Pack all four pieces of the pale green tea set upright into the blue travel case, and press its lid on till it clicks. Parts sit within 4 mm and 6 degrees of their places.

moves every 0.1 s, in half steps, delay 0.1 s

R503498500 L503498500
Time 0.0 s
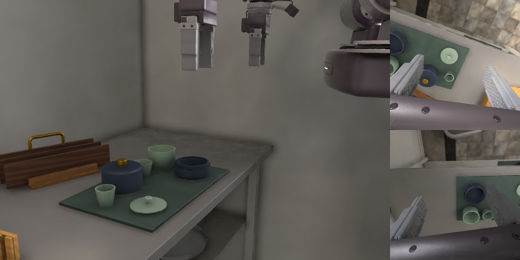C514 R544516498500600500469500405094e587405495 L502516427501600500468500405094e548408413

B502499495
B506496481
B511492464
B515489450
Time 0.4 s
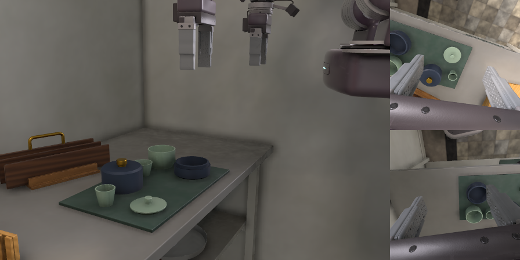C514 R545516501500600501466501406094e588405496 L501516432501600500464500407094e546408416

B517487441
B518486437
B518487439
B516489448
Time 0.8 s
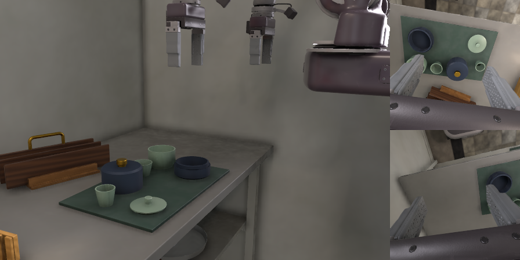C514 R551516521501600500450500414094e592405507 L495516462501600499448500414094e538408435

B511492461
R502498493 B506496479
hold
hold
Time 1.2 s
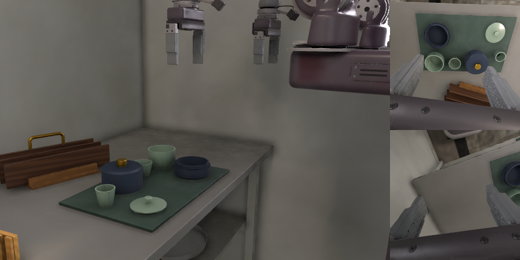C514 R557516531500600500441500419094e597405514 L495516477501600499440499420094e534408449

hold
hold
hold
hold
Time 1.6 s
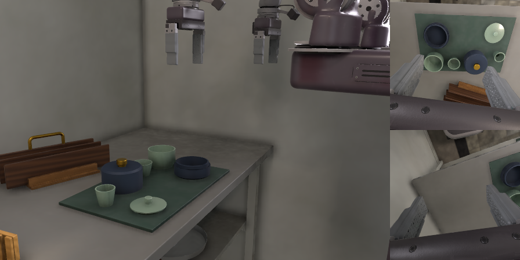C514 R556516530500600500441500419094e596405514 L495516476501600499440500420094e534408449

hold
hold
L502498496
hold
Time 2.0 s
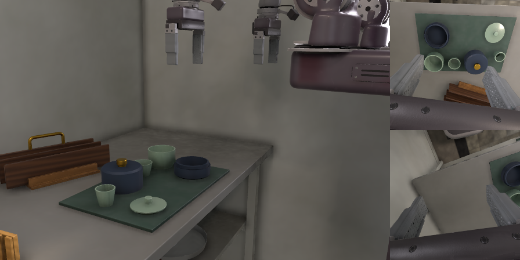C514 R556516530500600500441500419094e596405514 L495516476501600499440500420094e534408449

L499506506
L495522516
L487544530
L480566543
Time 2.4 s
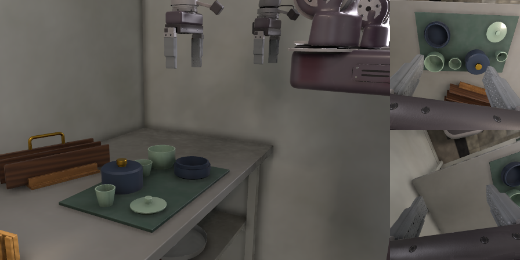C514 R556516530500600500441500419094e596405514 L494520479501600499440500420094e532410451

L476580551
L473586553
L473588553
L476588554
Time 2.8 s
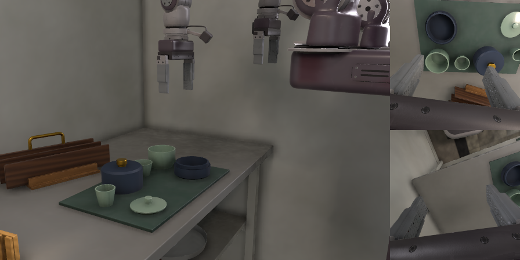C514 R556516530500600500441500419094e596405514 L488537490501600499440500420094e521422462

L476588554
L474586552
L476586551
L476586551504500502500
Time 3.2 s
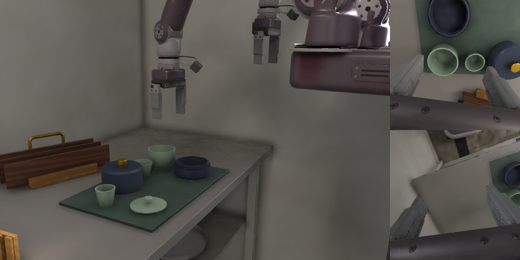C514 R556516530500600500441500419094e596405514 L482557501501600498440500420094e512440474

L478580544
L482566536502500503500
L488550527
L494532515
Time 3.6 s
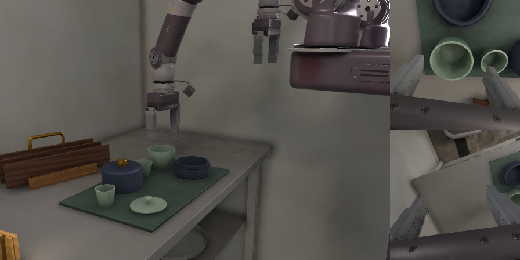C514 R556516530500600500441500419094e596405514 L478573510501600499440500420094e508458481

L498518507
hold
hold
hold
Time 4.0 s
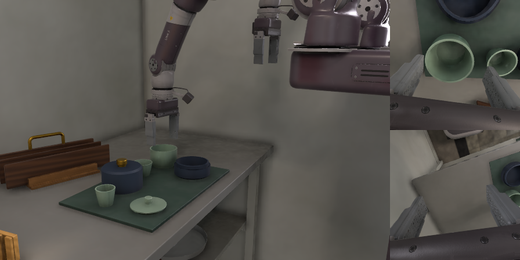C514 R556516530500600500441500419094e596405514 L477577512500600500440500420094e507464482

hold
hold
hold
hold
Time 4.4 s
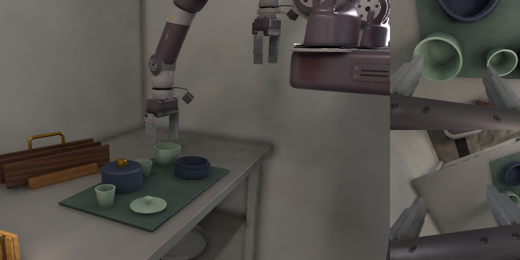C514 R556516530500600500441500419094e596405514 L477577512500600500440500420094e507464482

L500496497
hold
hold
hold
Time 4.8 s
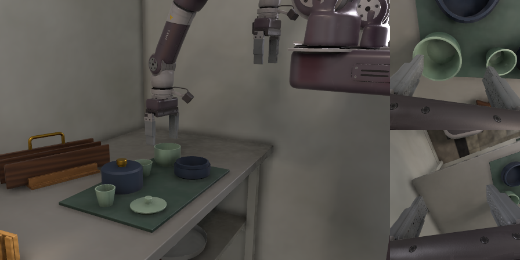C514 R556516530500600500441500419094e596405514 L477577511500600500440500420094e507464482

L513500518
L521506534
L520526533
L514546522
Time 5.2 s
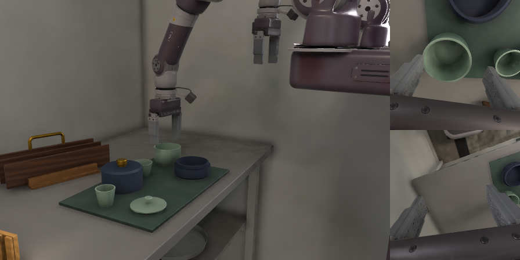C514 R556516530500600500441500419094e596405514 L479578516500600500440500420094e509465484

L507544510
L503530500
L502514499
hold
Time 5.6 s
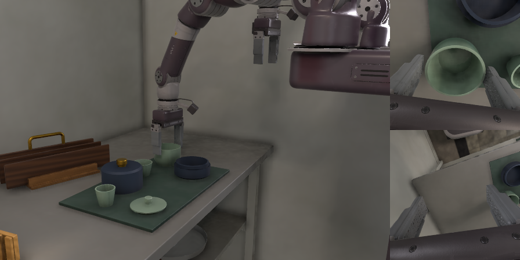C514 R556516530500600500441500419094e596405514 L481587518500600500440500420094e510474486

L502498499
L502498499500500500479
hold
hold
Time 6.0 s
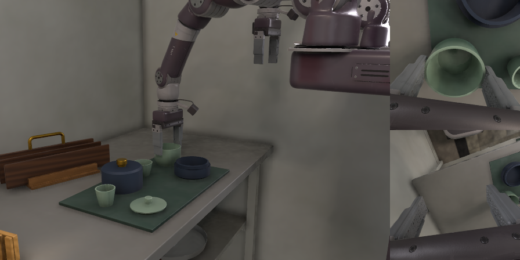C514 R556516530500600500441500419094e596405514 L481587518500600500440500420084e510475486

hold
hold
hold
L500480497
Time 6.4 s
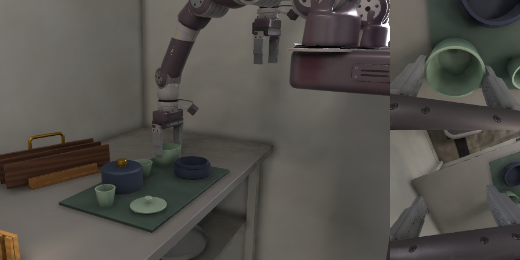C514 R556516530500600500441500419094e596405514 L481587518500600500440500420084e510475486

L504460495
L512434486
L523418475
L541424454
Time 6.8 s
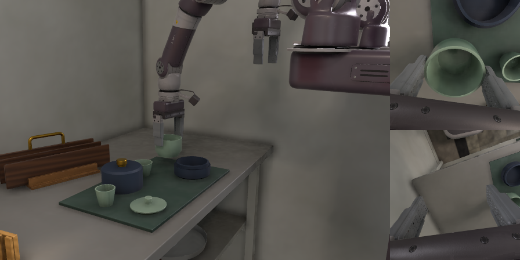C514 R556516530501600500441500419094e596405514 L482577517500600500440500420085e511466485

L554448436
L560478430
L560502430
L551518438
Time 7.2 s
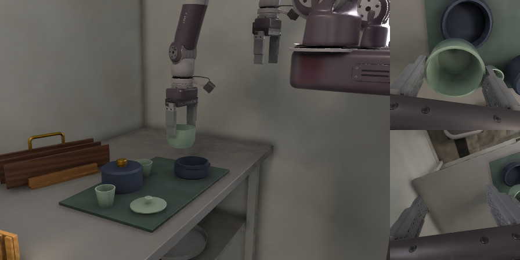C514 R556516530500600500441500419094e596405514 L493568504500600500440500420085e514449481

L541524451
L527522469
L515518484
L507508492
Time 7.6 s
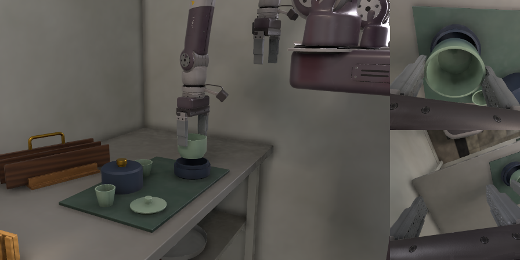C514 R556516530500600500441500419094e596405514 L501573495500600500440500420085e515448480

hold
hold
L502510499
L500524500
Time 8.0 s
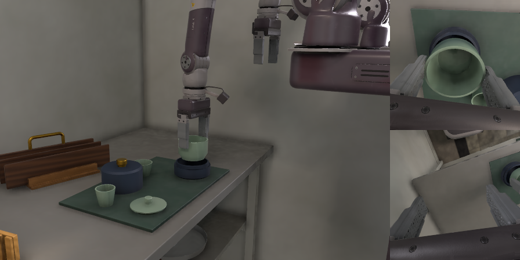C514 R556516530500600500441500419094e596405514 L501574494500600500440500420085e515449480

L500536500
L500542500
L502536499
L502522499
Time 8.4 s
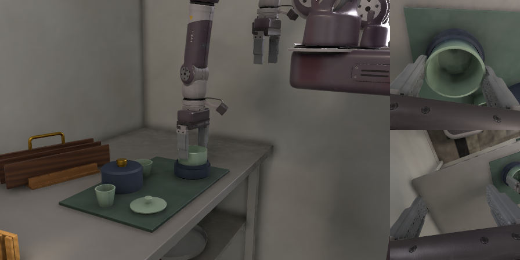C514 R556516530500600500441500419094e596405514 L501583495501600499440500420085e513457481

L502510499
L502504499501500502510
hold
L502500499500500500500
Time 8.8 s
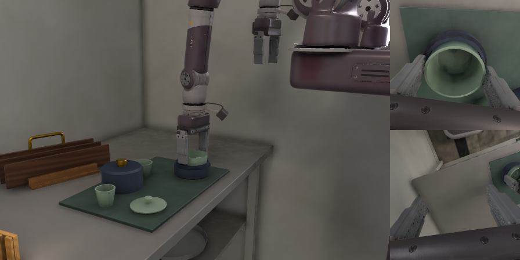C514 R556516530500600500441500419094e596405514 L501585495500600500440500420094e512460482

hold
hold
hold
L502482499
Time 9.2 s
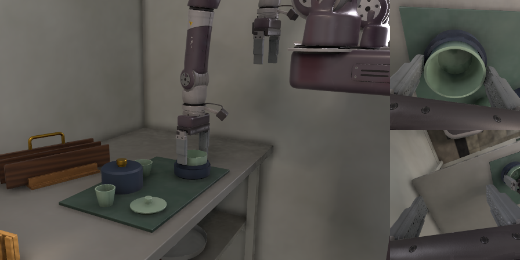C514 R556516530500600500441500419094e596405514 L501585495500600500440500420094e512460482

L498464497
L479462496
L454468495
L427478493
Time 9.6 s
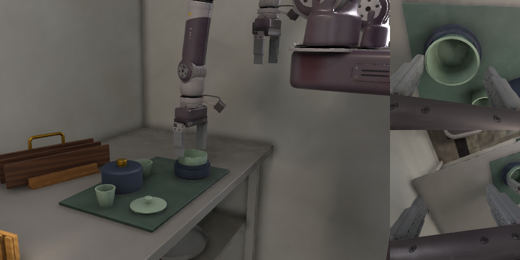C514 R556516530500600500441500419094e596405514 L498579494500600500440500420094e512455480

L404488493500500500460
L400498491500500500460
L404502490500500500460
L418508492498500501460
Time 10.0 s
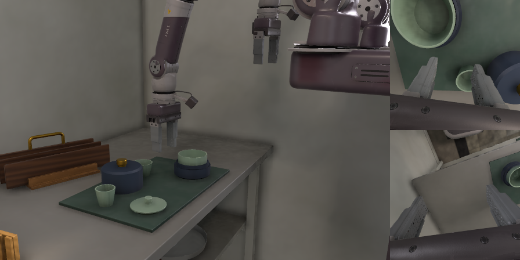C514 R556516530500600500441500419094e596405514 L477577493501600500440501420053e504457474

L435510494500500503460
L459512496
L478512497
L490508500
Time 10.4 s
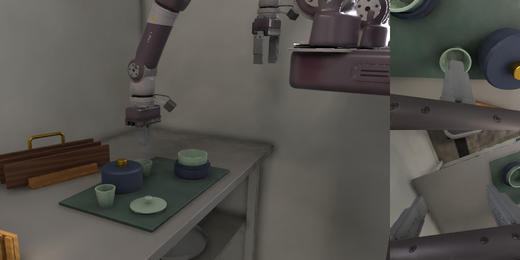C514 R556516530500600500441500419094e596405514 L465580492501600500440500420000e498464470

L500502500
hold
hold
hold
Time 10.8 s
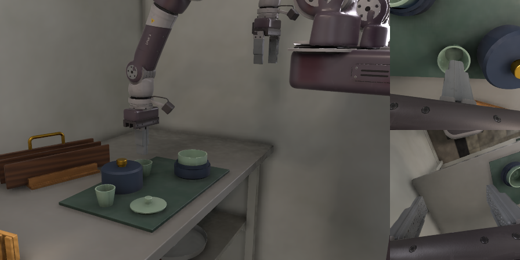C514 R556516530500600500441500419094e596405514 L464581492500600500440500420000e498466470

hold
L501512502
L501526502
L503536500
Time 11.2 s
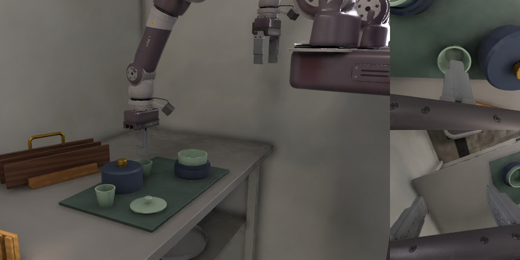C514 R556516530500600500441500419094e596405514 L464583492500600500440500420000e498467470

L501538502
L503532500
L502520499500500500520
L502508499
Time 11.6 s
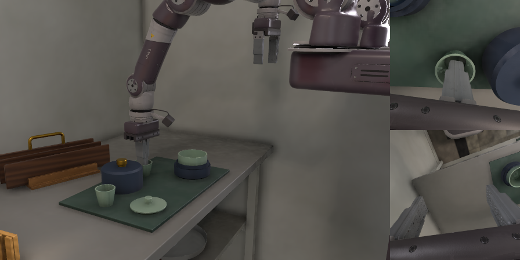C514 R556516530500600500441500419094e596405514 L464590492500600500440500420000e497475471

hold
hold
hold
hold
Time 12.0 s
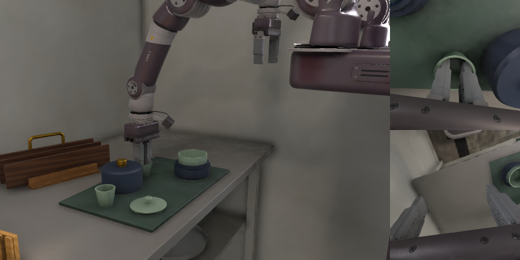C514 R556516530500600500441500419094e596405514 L464591492500600500440500420018e497476471

L503480500
L507458500
L526434501
L550422503
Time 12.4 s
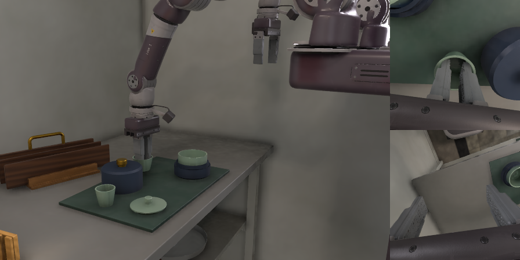C514 R556516530501600500441500419094e596405514 L465585492500600500440500420018e498472471

L574428504
L592446505
L598466506
L598482506
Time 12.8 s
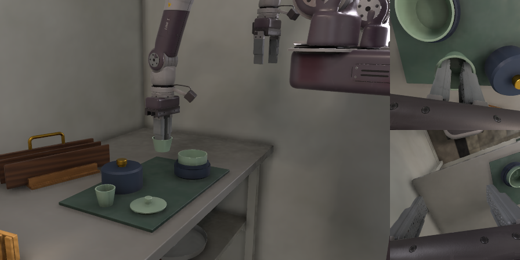C514 R556516530501600500441500419094e596405514 L481572493499600500440500420018e505454473

Re498502501 L586494505e535474529
L572504503
L550510503
L528512501
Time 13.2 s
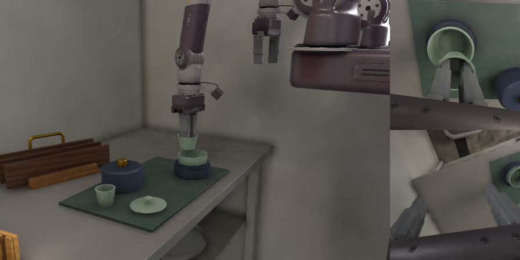C514 R556516530500600500441500419094e596405514 L498571495500600500440500420018e513447478

L514506499
L506502498
hold
hold
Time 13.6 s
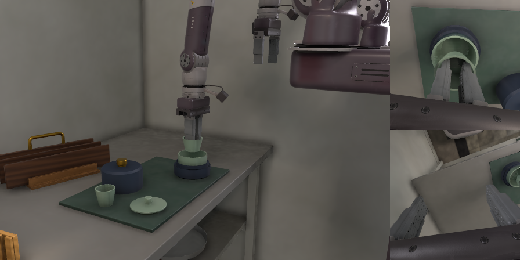C514 R556516530500600500441500419094e596405514 L500573495500600500440500420018e514448480

L502514499
L502534499
L502552499
L502562499
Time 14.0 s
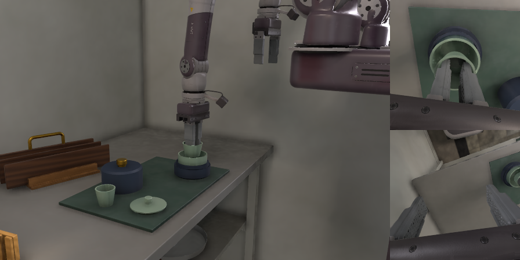C514 R556516530500600500441500419094e596405514 L501578495500600500440500420018e513452481

L502552499
L502532499
L502514499
L502504499
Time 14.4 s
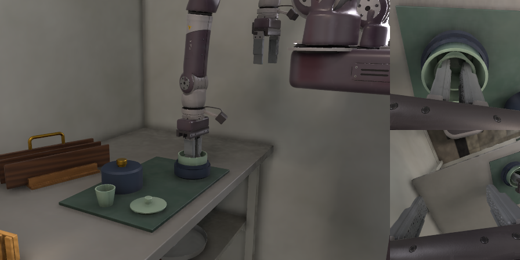C514 R556516530500600500441500419094e596405514 L501588495501600500440500420018e512462483

hold
hold
L502500499500500500492
hold
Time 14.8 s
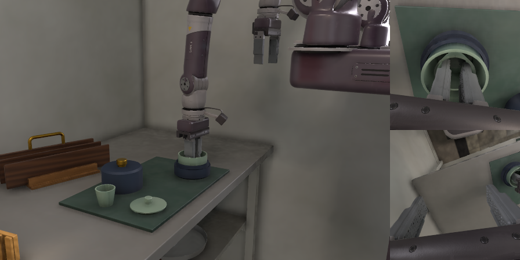C514 R556516530500600500441500419094e596405514 L501588495500600500440500420018e511463483

hold
hold
hold
hold
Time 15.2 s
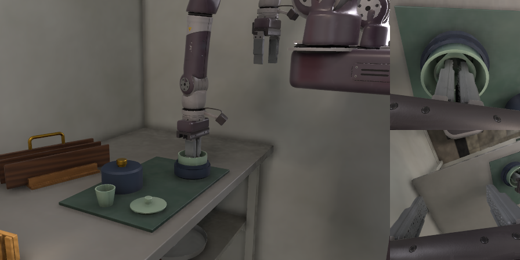C514 R556516530500600500441500419094e596405514 L501589495500600500440500420010e511463483

L502478499
L500458497500500500503
L496442495
L492436489
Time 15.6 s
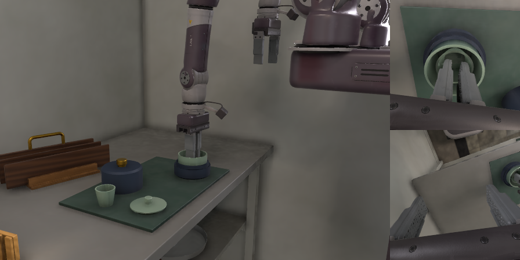C514 R556516530500600500441500419094e596405514 L500583495500600500440500420013e512459482

L473446468
L450464445500500500540
L434480430500500500540
L429490423500500500523
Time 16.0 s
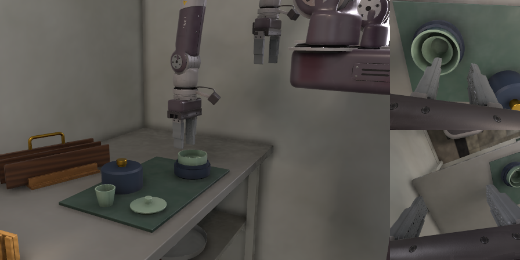C514 R556516530500600500441500419094e596405514 L493573486500600500440500420053e509449475

L427494420
L428498422498500501500
L429500423
L428504422
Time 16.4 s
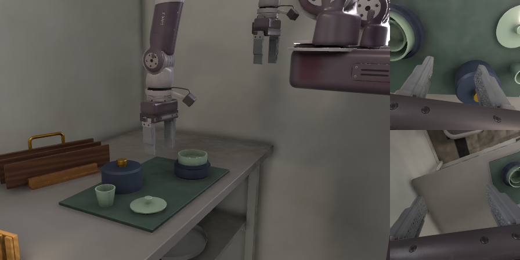C514 R556516530500600500441500419094e596405514 L477572470501600501440501420066e500449461

L429506423
L428510422
L429514423
L436520428
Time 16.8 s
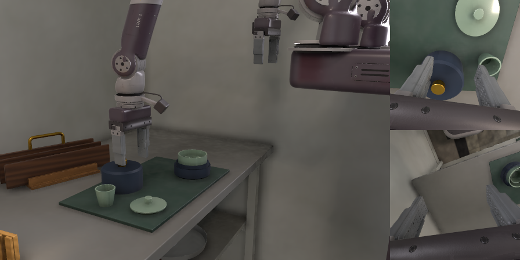C514 R556516530500600500441500419094e596405514 L461574453501600501440501420066e492453447

L446524443
L460528457
L478526474
L490520487
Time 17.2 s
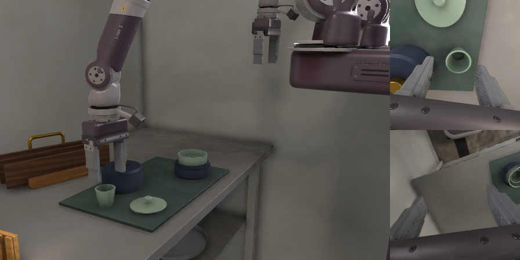C514 R556516530500600500441500419094e596405514 L451580442501600501440501420066e487462438

L499512496
L502502499
hold
hold
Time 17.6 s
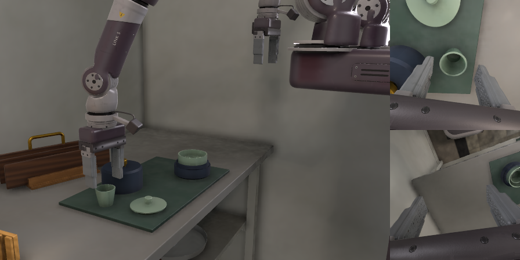C514 R556516530501600500441500419094e596405514 L450582441500600500440501420066e486465437

hold
hold
hold
L502498503
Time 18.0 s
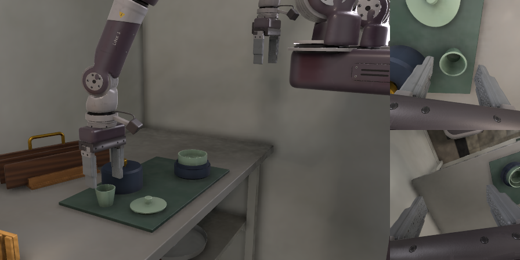C514 R556516530501600500441500419094e596405514 L450582441500600500440500420066e486465437

hold
L503498500
hold
hold
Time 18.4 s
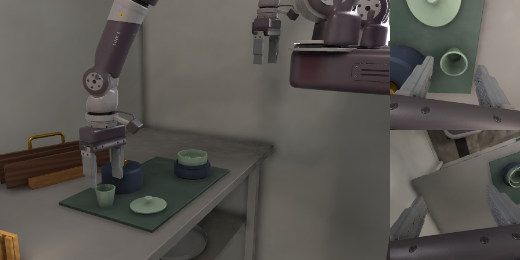C514 R556516530501600500441500419094e596405514 L450582441500600500440500420066e486465437

L502512503
L504524505
L502526503
L501520502
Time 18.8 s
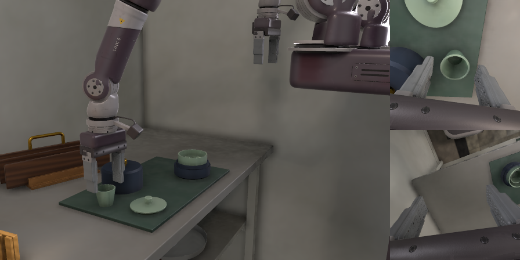C514 R556516530500600500441500419094e596405514 L450586442501600500440501420066e486468437

hold
L503500500
L503498500498500501469
hold
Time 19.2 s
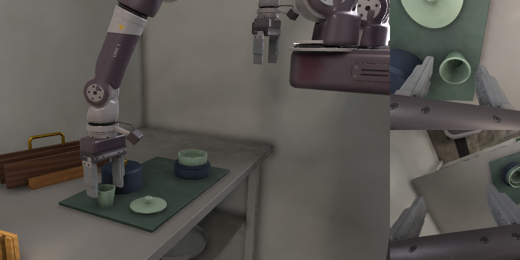C514 R556516530501600500441500419094e596405514 L450588442500600500440500420066e486471437

hold
hold
hold
hold
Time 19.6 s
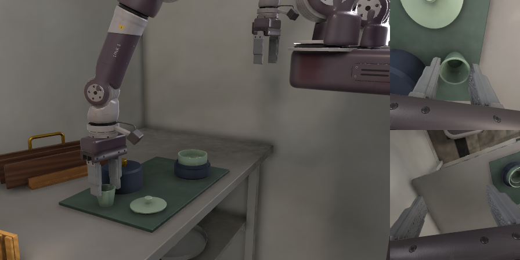C514 R556516530501600500441500419094e596405514 L450588442500600500440500420046e486471438

L503476500
L504452502
L512426509
L524412522
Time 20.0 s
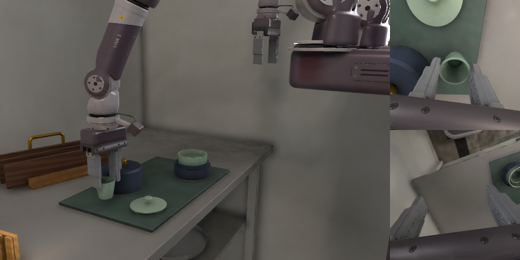C514 R556516530501600500441501419094e596405514 L450582442500600500440500420046e486466438

L545424543502500499500
L564446564
L576468578
L580482582
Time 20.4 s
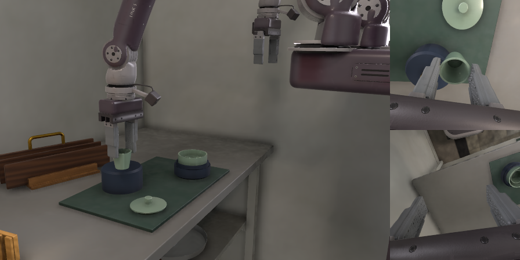C514 R556516530501600500441501419094e596405514 L460568453499600500440500420046e492450443

L580492582
L580496582
L582500581
L582502581
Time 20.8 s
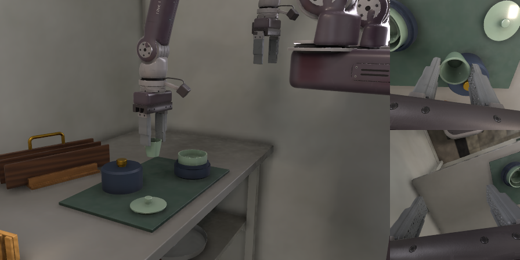C514 R556516530501600500441501419094e596405514 L477566471499600500440499420046e500444457

L582504581
L580506580
L569508568
L557510555
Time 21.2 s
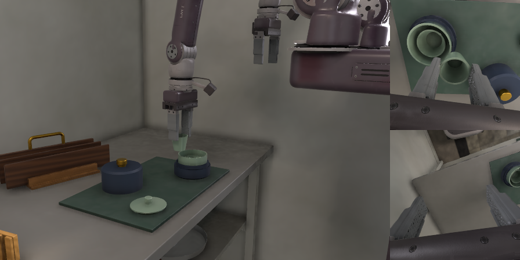C514 R556516530501600500441501419094e596405514 L493567488499600499440499420046e510444471

L539510538
L524510522
L512506509
L504502502
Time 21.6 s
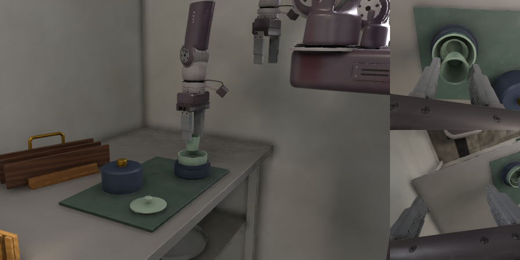C514 R556516530500600500441500419094e596405514 L500570495500600500440500420046e516446478

hold
hold
hold
hold
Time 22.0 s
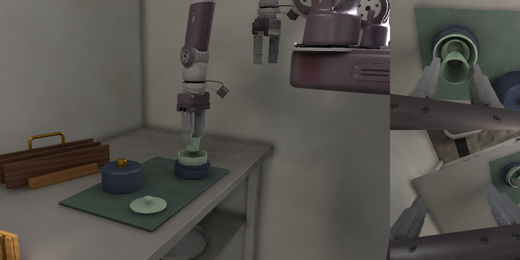C514 R556516530500600500441500419094e596405514 L501570495500600500440500420046e516446479

hold
L500498497
hold
hold
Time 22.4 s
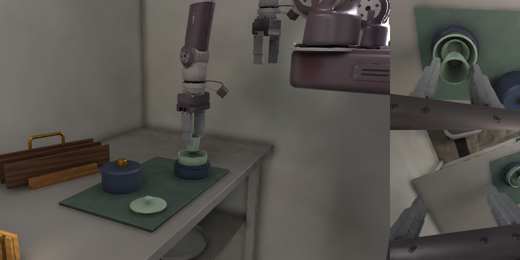C514 R556516530500600500441500419094e596405514 L500570495500600500440500420046e516446478

hold
L502514499
L502532499
L502550499
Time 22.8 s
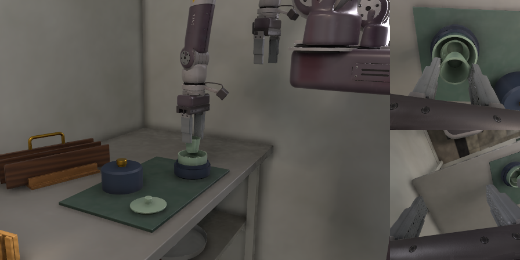C514 R556516530500600500441500419094e596405514 L500572495500600500440500420046e515447479

Re498502501 L502558499e482552519
L502550499
L502534499
L502516499
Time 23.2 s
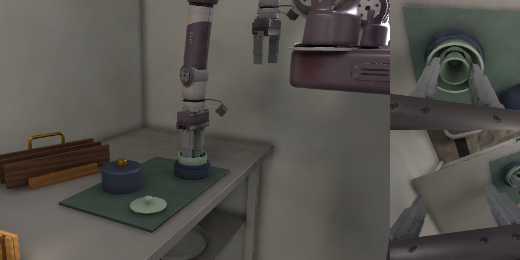C514 R556516530501600500441500419094e596405514 L500583495500600500440500420046e512457482

L503504498500500500510
L502500499500500500505
L502500499
L502500499500500500497
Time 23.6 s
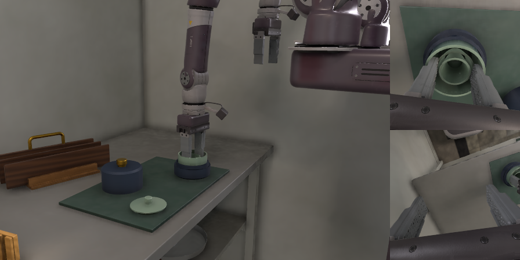C514 R556516530500600500441500419094e596405514 L501585495500600500440500420051e512459482

hold
hold
L502482499
L499464496
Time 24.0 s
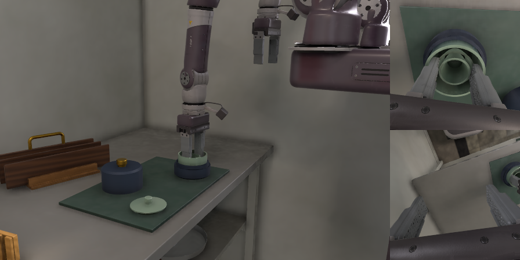C514 R556516530500600500441500419094e596405514 L501584495500600500440500420049e512459483

L489460473
L478470449500500500493
L468482424
L460494407
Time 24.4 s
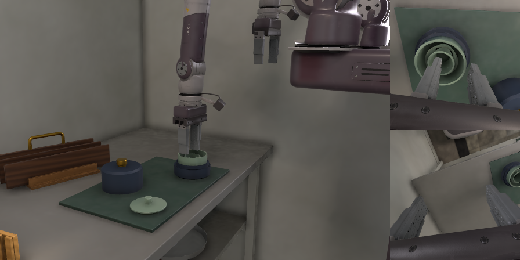C514 R556516530500600500441500419094e596405514 L497577487500600500440500420042e510452478

L455502398
L455508398
L458512399
L459514400
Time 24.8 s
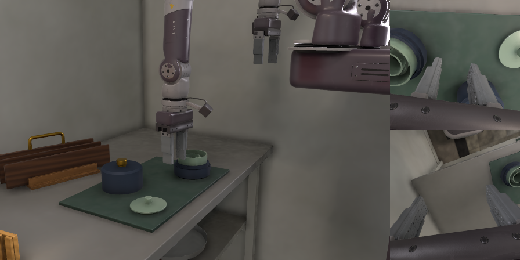C514 R556516530500600500441500419094e596405514 L488578466500600500440500420042e500452462

L459516400
L460518405
L466518418
L473518435
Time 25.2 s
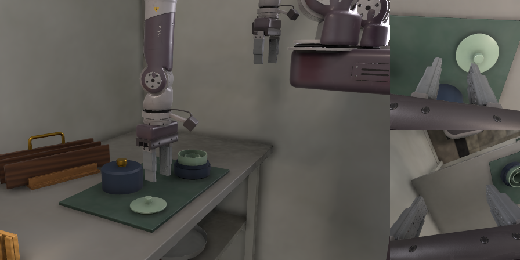C514 R556516530500600500441500419094e596405514 L479582446501600500440501420042e492455445

L483518455
L491514474
L497506490
L500500497
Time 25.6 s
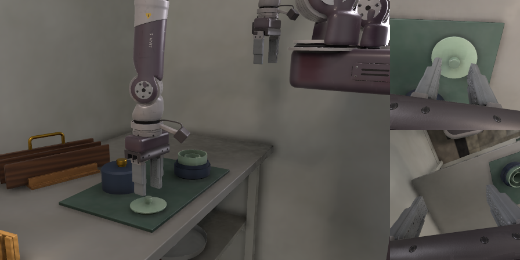C514 R556516530500600500441500419094e596405514 L475586438501600500440501420042e489460436

hold
hold
hold
hold
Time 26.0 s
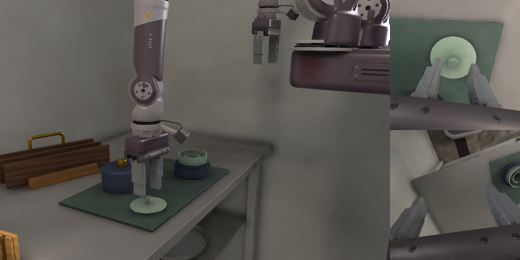C514 R556516530501600500441500419094e596405514 L475586437500600500440500420042e489460436

L504498502
hold
hold
hold
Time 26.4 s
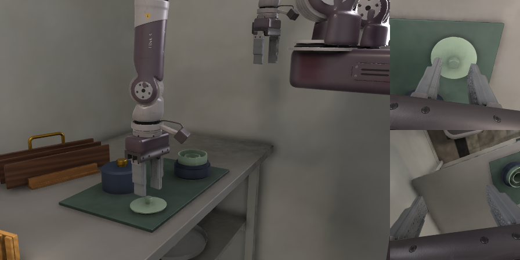C514 R556516530501600500441500419094e596405514 L476586438500600500440500420042e489460436

L502514503
L502530506
L504532505
L501524502
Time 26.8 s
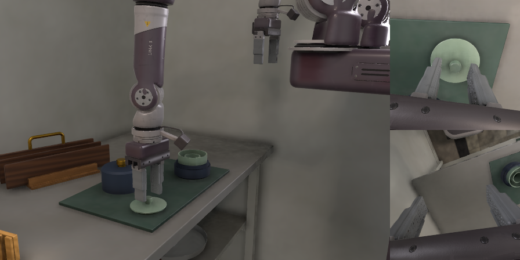C514 R556516530500600500441500419094e596405514 L476590438501600500440500420042e488463437

L503512500
hold
hold
L503498500500500500460
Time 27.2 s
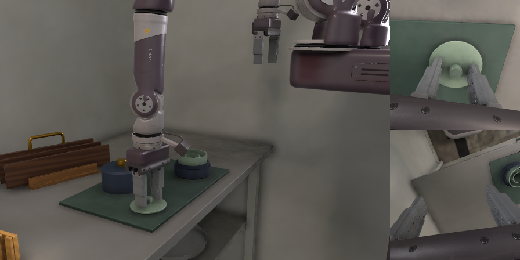C514 R556516530501600500441500419094e596405514 L476593439500600500440500420042e488467437

L500498500500500500460
L500498500500500500469
hold
hold
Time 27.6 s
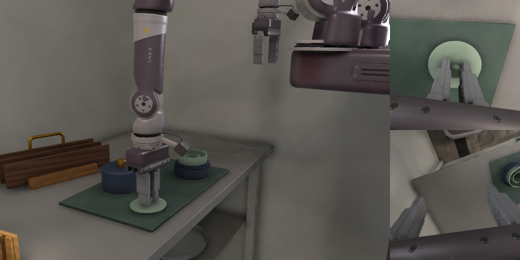C514 R556516530501600500441500419094e596405514 L475593439501600500440501420018e488467437

hold
L506480505
L509464516
L519452538
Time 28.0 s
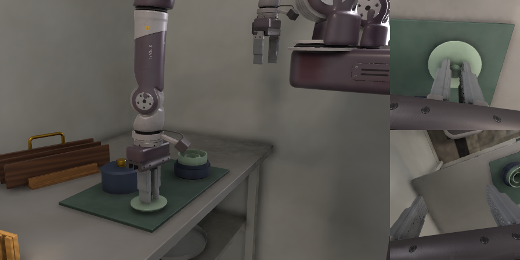C514 R556516530501600500441501419094e596405514 L476590439500600500440500420018e488465437

L531446564
L537450582
L541458590
L542466591
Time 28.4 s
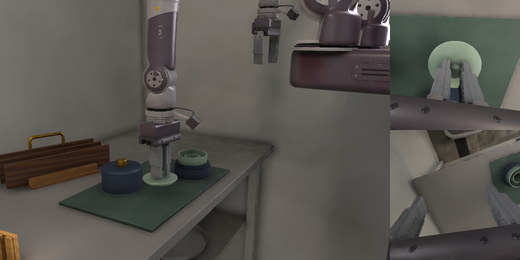C514 R556516530501600500441501419094e596405514 L482580453500600500440500420018e493455448

L541470594
L541474594
L543480593
L543484593
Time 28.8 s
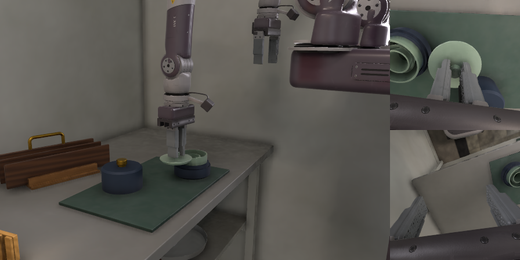C514 R556516530501600500441501419094e596405514 L491575473500600499440500420018e502449464

L542488589
L535494576
L529500561
L520508540
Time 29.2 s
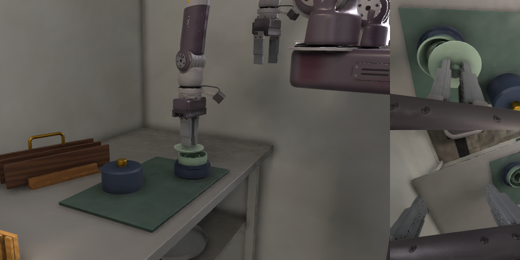C514 R556516530501600500441500419094e596405514 L499573491500600499440499420018e511448476

L511510522
L504506509
hold
hold
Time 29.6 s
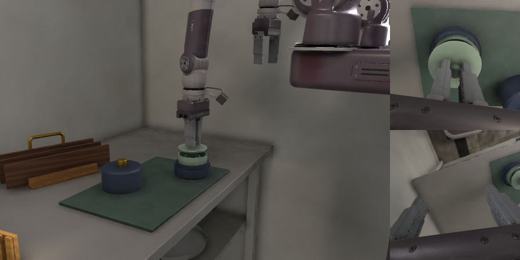C514 R556516530500600500441500419094e596405514 L500575495500600500440500420018e514450480

hold
hold
hold
L500500497
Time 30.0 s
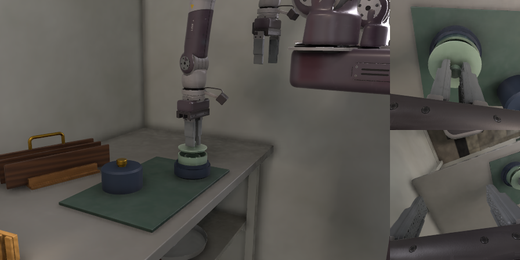C514 R556516530500600500441500419094e596405514 L501575495500600500440500420018e514450480

hold
hold
hold
L502506499
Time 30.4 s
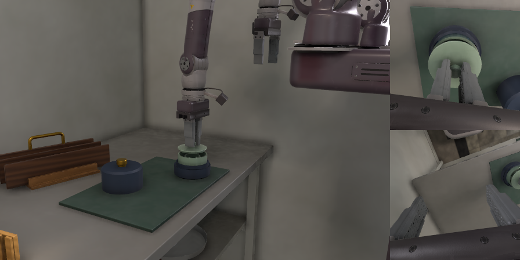C514 R556516530500600500441500419094e596405514 L500575495500600500440500420018e514450480

L503516498
L503518498
L502516499
L500508500
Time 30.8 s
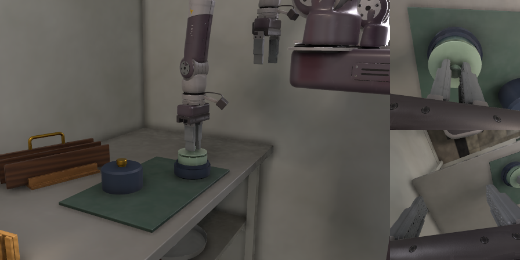C514 R556516530500600500441500419094e596405514 L501578495500600500440500420018e513453481

L502504499501500502516
hold
hold
hold
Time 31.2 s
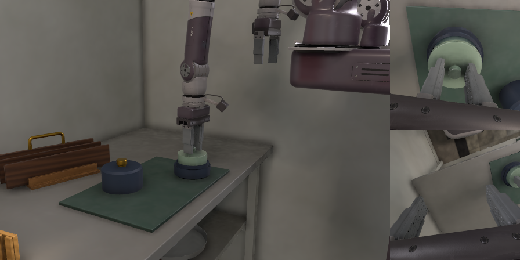C514 R556516530500600500441500419094e596405514 L501579495500600500440500420034e513454481

hold
hold
L500480497
L496462495
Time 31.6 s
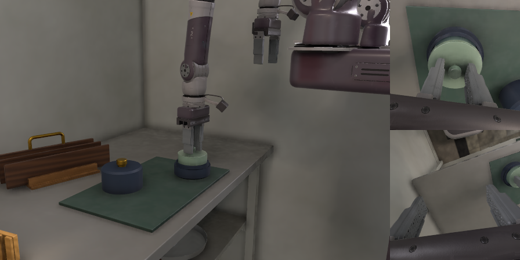C514 R556516530500600500441500419094e596405514 L501579495500600500440500420034e513454481

L472458483
L447464467499500498518
L423474455
L408484449
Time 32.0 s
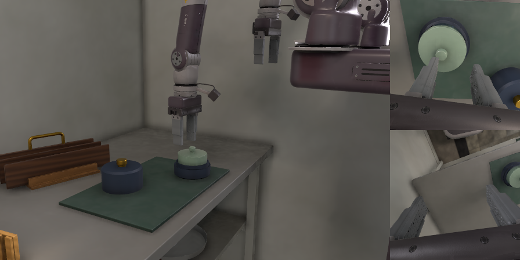C514 R556516530500600500441500419094e596405514 L493571490500600500440500420052e511448476

L405492444
L405496444
L407500447500500503500
L411504449
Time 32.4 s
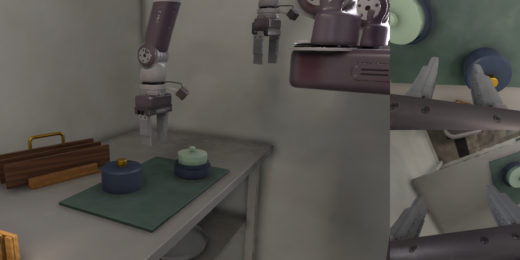C514 R556516530500600500441500419094e596405514 L472570479501600500440501420052e501449464

L423510455
L438512464
L459512476
L479510486
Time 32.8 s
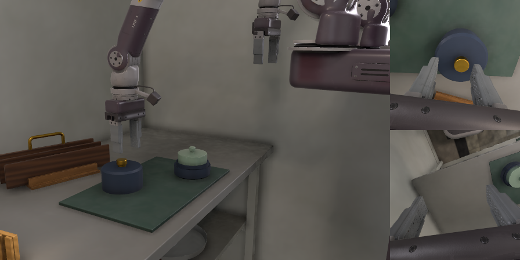C514 R556516530500600500441500419094e597405514 L456572470501600501440501420052e493456456

L491506494
hold
hold
hold
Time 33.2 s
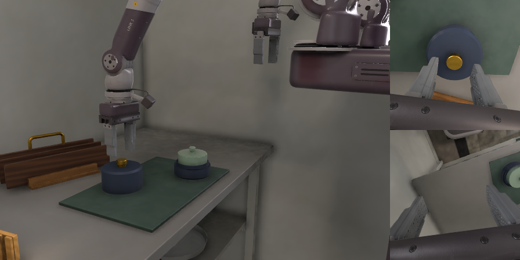C514 R556516530500600500441500419094e597405514 L454573469500600500440500420052e492459455

hold
L503498500
L504498502
hold
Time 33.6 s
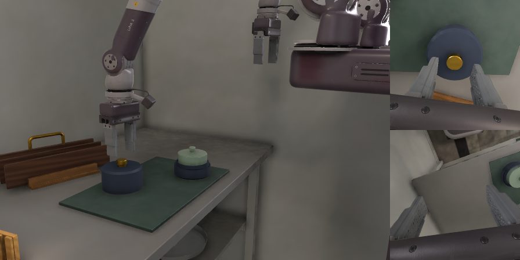C514 R556516530501600500441500419094e596405514 L454573469500600500440500420052e492459455

hold
hold
L502518499
L503538500
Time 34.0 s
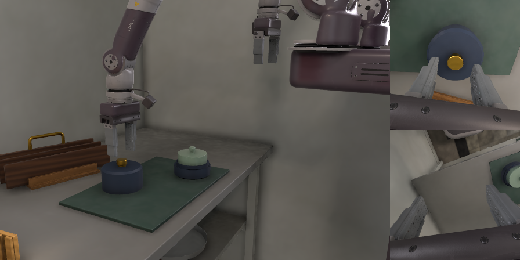C514 R556516530500600500441500419094e597405514 L454574469500600500440500420052e492459455

L503540500
L502530499
L502514499
hold
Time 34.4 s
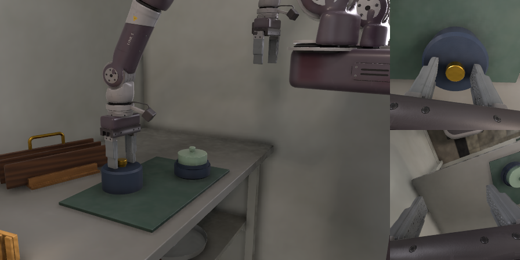C514 R556516530501600500441500419094e597405514 L454582469500600500440500420052e490466455

hold
L503498500500500500464
hold
hold
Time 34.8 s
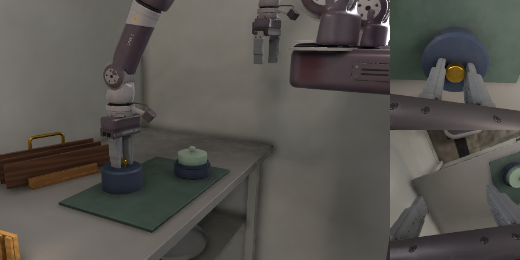C514 R556516530500600500441500419094e597405514 L454582469500600500440500420027e490466455

hold
hold
hold
L508482501
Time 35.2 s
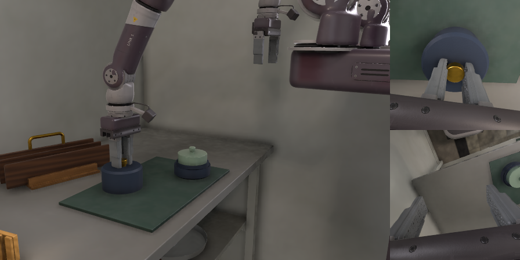C514 R556516530501600500441500419094e596405514 L454582469500600500440500420027e490466455

L518464507
L539446515
L562438526
L577438532
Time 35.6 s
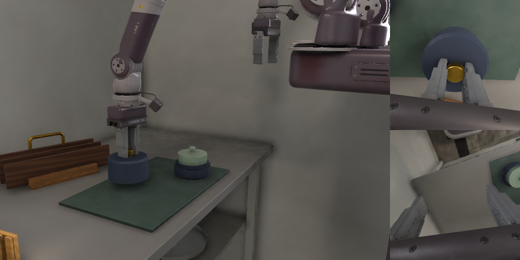C514 R556516530501600500441501419094e597405514 L460574472499600500440500420027e493459457

L584442534
L587448535
L588452536
L589458538
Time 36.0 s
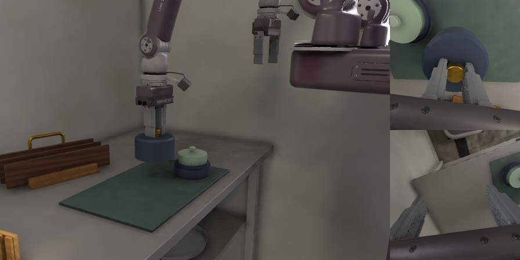C514 R556516530501600500441500419094e596405514 L477562479499600500440500420027e503443462

L585466536
L576480530
L561492524
L539506515
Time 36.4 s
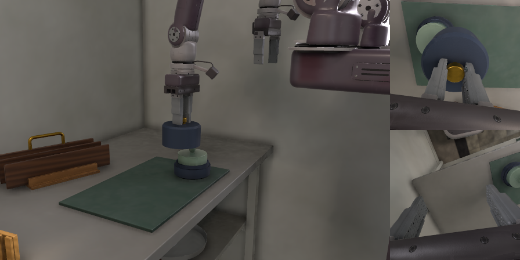C514 R556516530501600500441500419094e596405514 L494556486499600500440499420027e514435468

L520512507
L508508501
hold
hold
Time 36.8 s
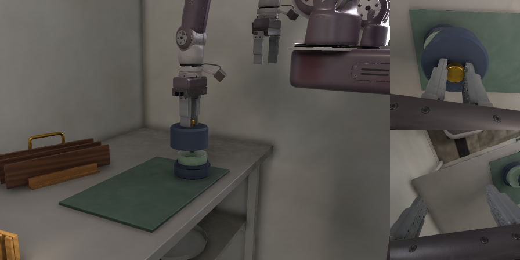C514 R556516530501600500441500419094e596405514 L498558488500600500440500420027e516435471

hold
L505498519
L507502535
L508518534
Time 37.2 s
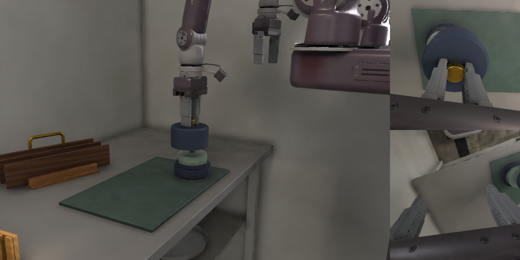C514 R556516530500600500441500419094e596405514 L498559490500600500440500420027e517436472

L505536526
L504550515
L502554503
L503542498
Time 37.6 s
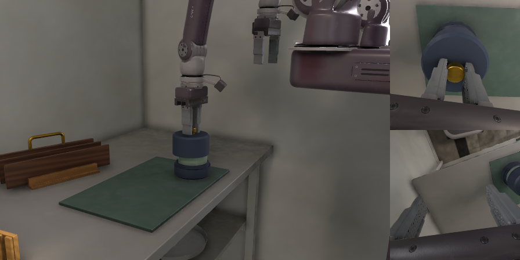C514 R556516530500600500441500419094e596405514 L499567495500600499440500420027e516443477

L502526496
L502518499
L503518498
hold
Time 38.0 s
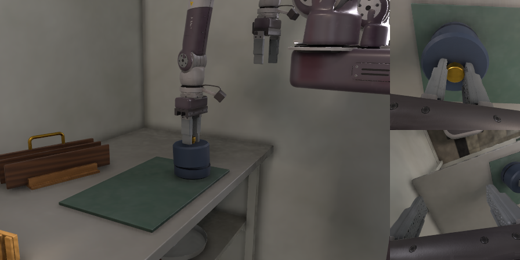C514 R556516530500600500441500419094e596405514 L499574495500600500440500420027e514449479

hold
hold
hold
L497510500
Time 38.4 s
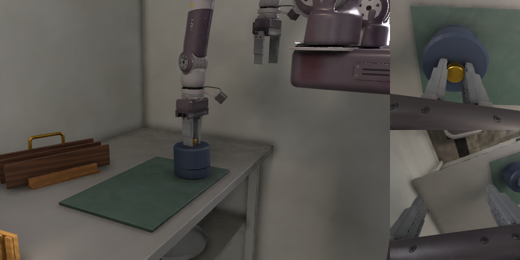C514 R556516530500600500441500419094e596405514 L500574495500600499440500420027e514450480

L497516500
L497522500
L496526501
L494526502
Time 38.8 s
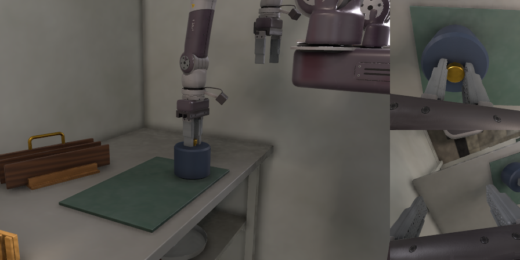C514 R557516530500600500441500419094e596405514 L500574495500600500440500420027e514451480

hold
L494518502
L494510502
L494502502
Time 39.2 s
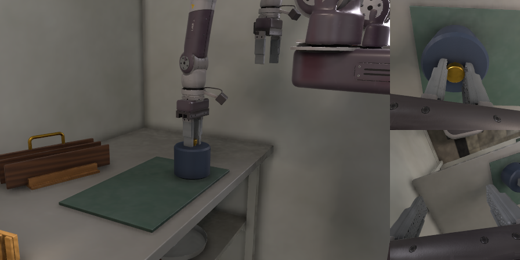C514 R557516530500600500441500419094e596405514 L500574495500600500440500420027e514451480

L494496502
L496492501
L496488501
hold
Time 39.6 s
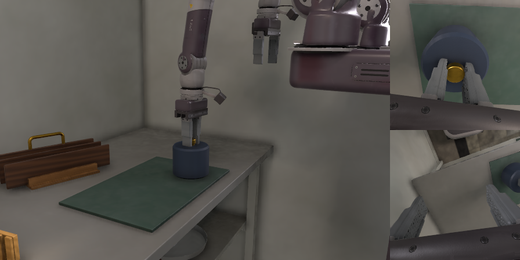C514 R556516530501600500441500419094e596405514 L499574495500600500440500420027e514450480

hold
hold
hold
hold
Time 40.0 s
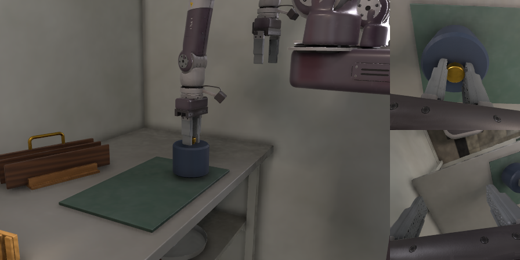C514 R556516530500600500441500419094e597405514 L499573495500600500440500420027e514449479

L502498499
L502502499
L502504499
L502502499500500500523
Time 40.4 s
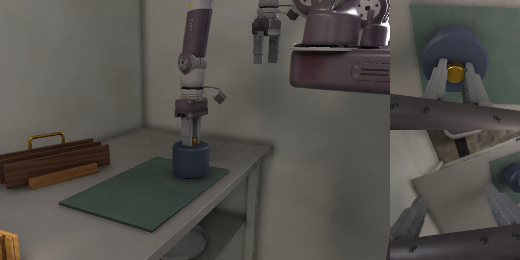C514 R556516530500600500441500419094e597405514 L499574495500600500440500420027e514450479

L502500499
hold
hold
hold
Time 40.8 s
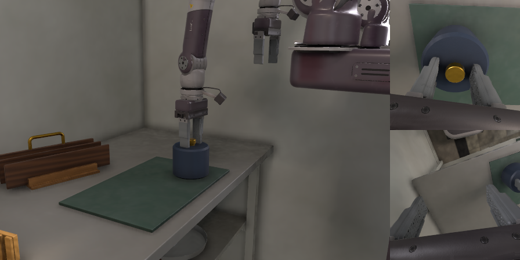C514 R556516530500600500441500419094e596405514 L499574495500600500440500420050e514451480

hold
L503478498
L506452495
L516424485
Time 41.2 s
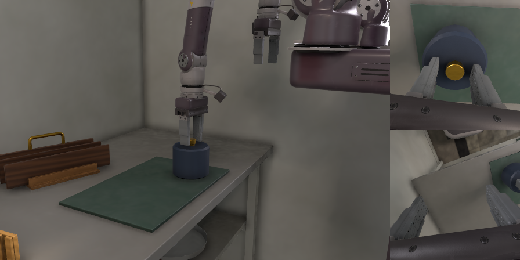C514 R556516530501600500441500419094e596405514 L499571495500600500440500420050e514449479

L527408472
L535416463
L537436462
L529460468
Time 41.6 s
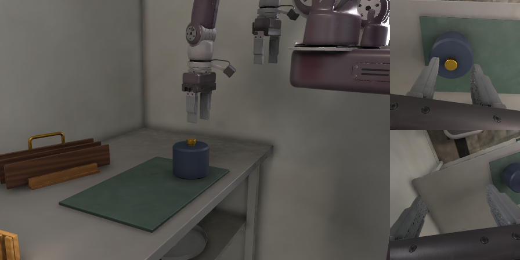C514 R556516530501600500441500419094e596405514 L505554489499600500440500420050e521432472

L520478477
L512490489
L506496495
hold
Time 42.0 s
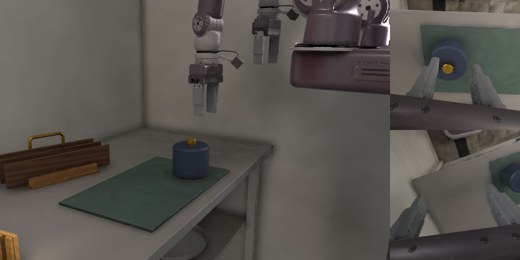C514 R556516530501600500441500419094e596405514 L509550485500600500440500420050e525426468

hold
hold
hold
L500500497
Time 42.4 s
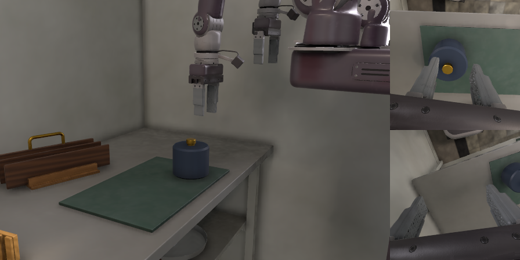C514 R556516530500600500441500419094e596405514 L509550485500600500440500420050e525426468

hold
hold
hold
hold
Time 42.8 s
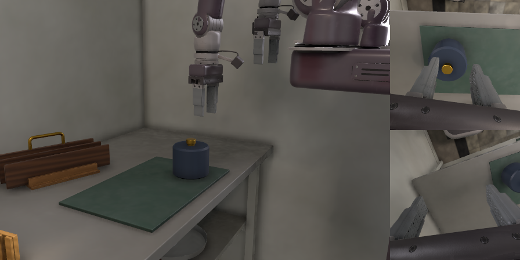C514 R556516530500600500441500419094e596405514 L509550485500600500440500420050e525426468

hold
hold
hold
hold
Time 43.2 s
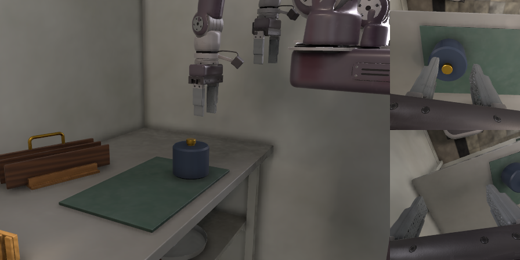C514 R556516530500600500441500419094e596405514 L509550485500600500440500420050e525426468

hold
hold
hold
hold
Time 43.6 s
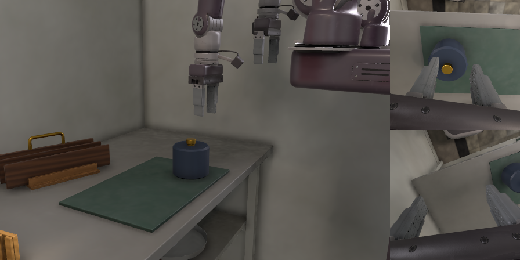C514 R556516530500600500441500419094e596405514 L509550485500600500440500420050e525426468

hold
hold
hold
hold
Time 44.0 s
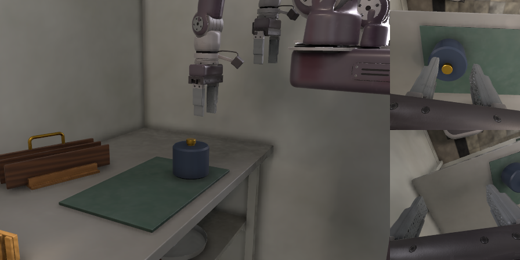C514 R556516530500600500441500419094e596405514 L509550485500600500440500420050e525426468

done
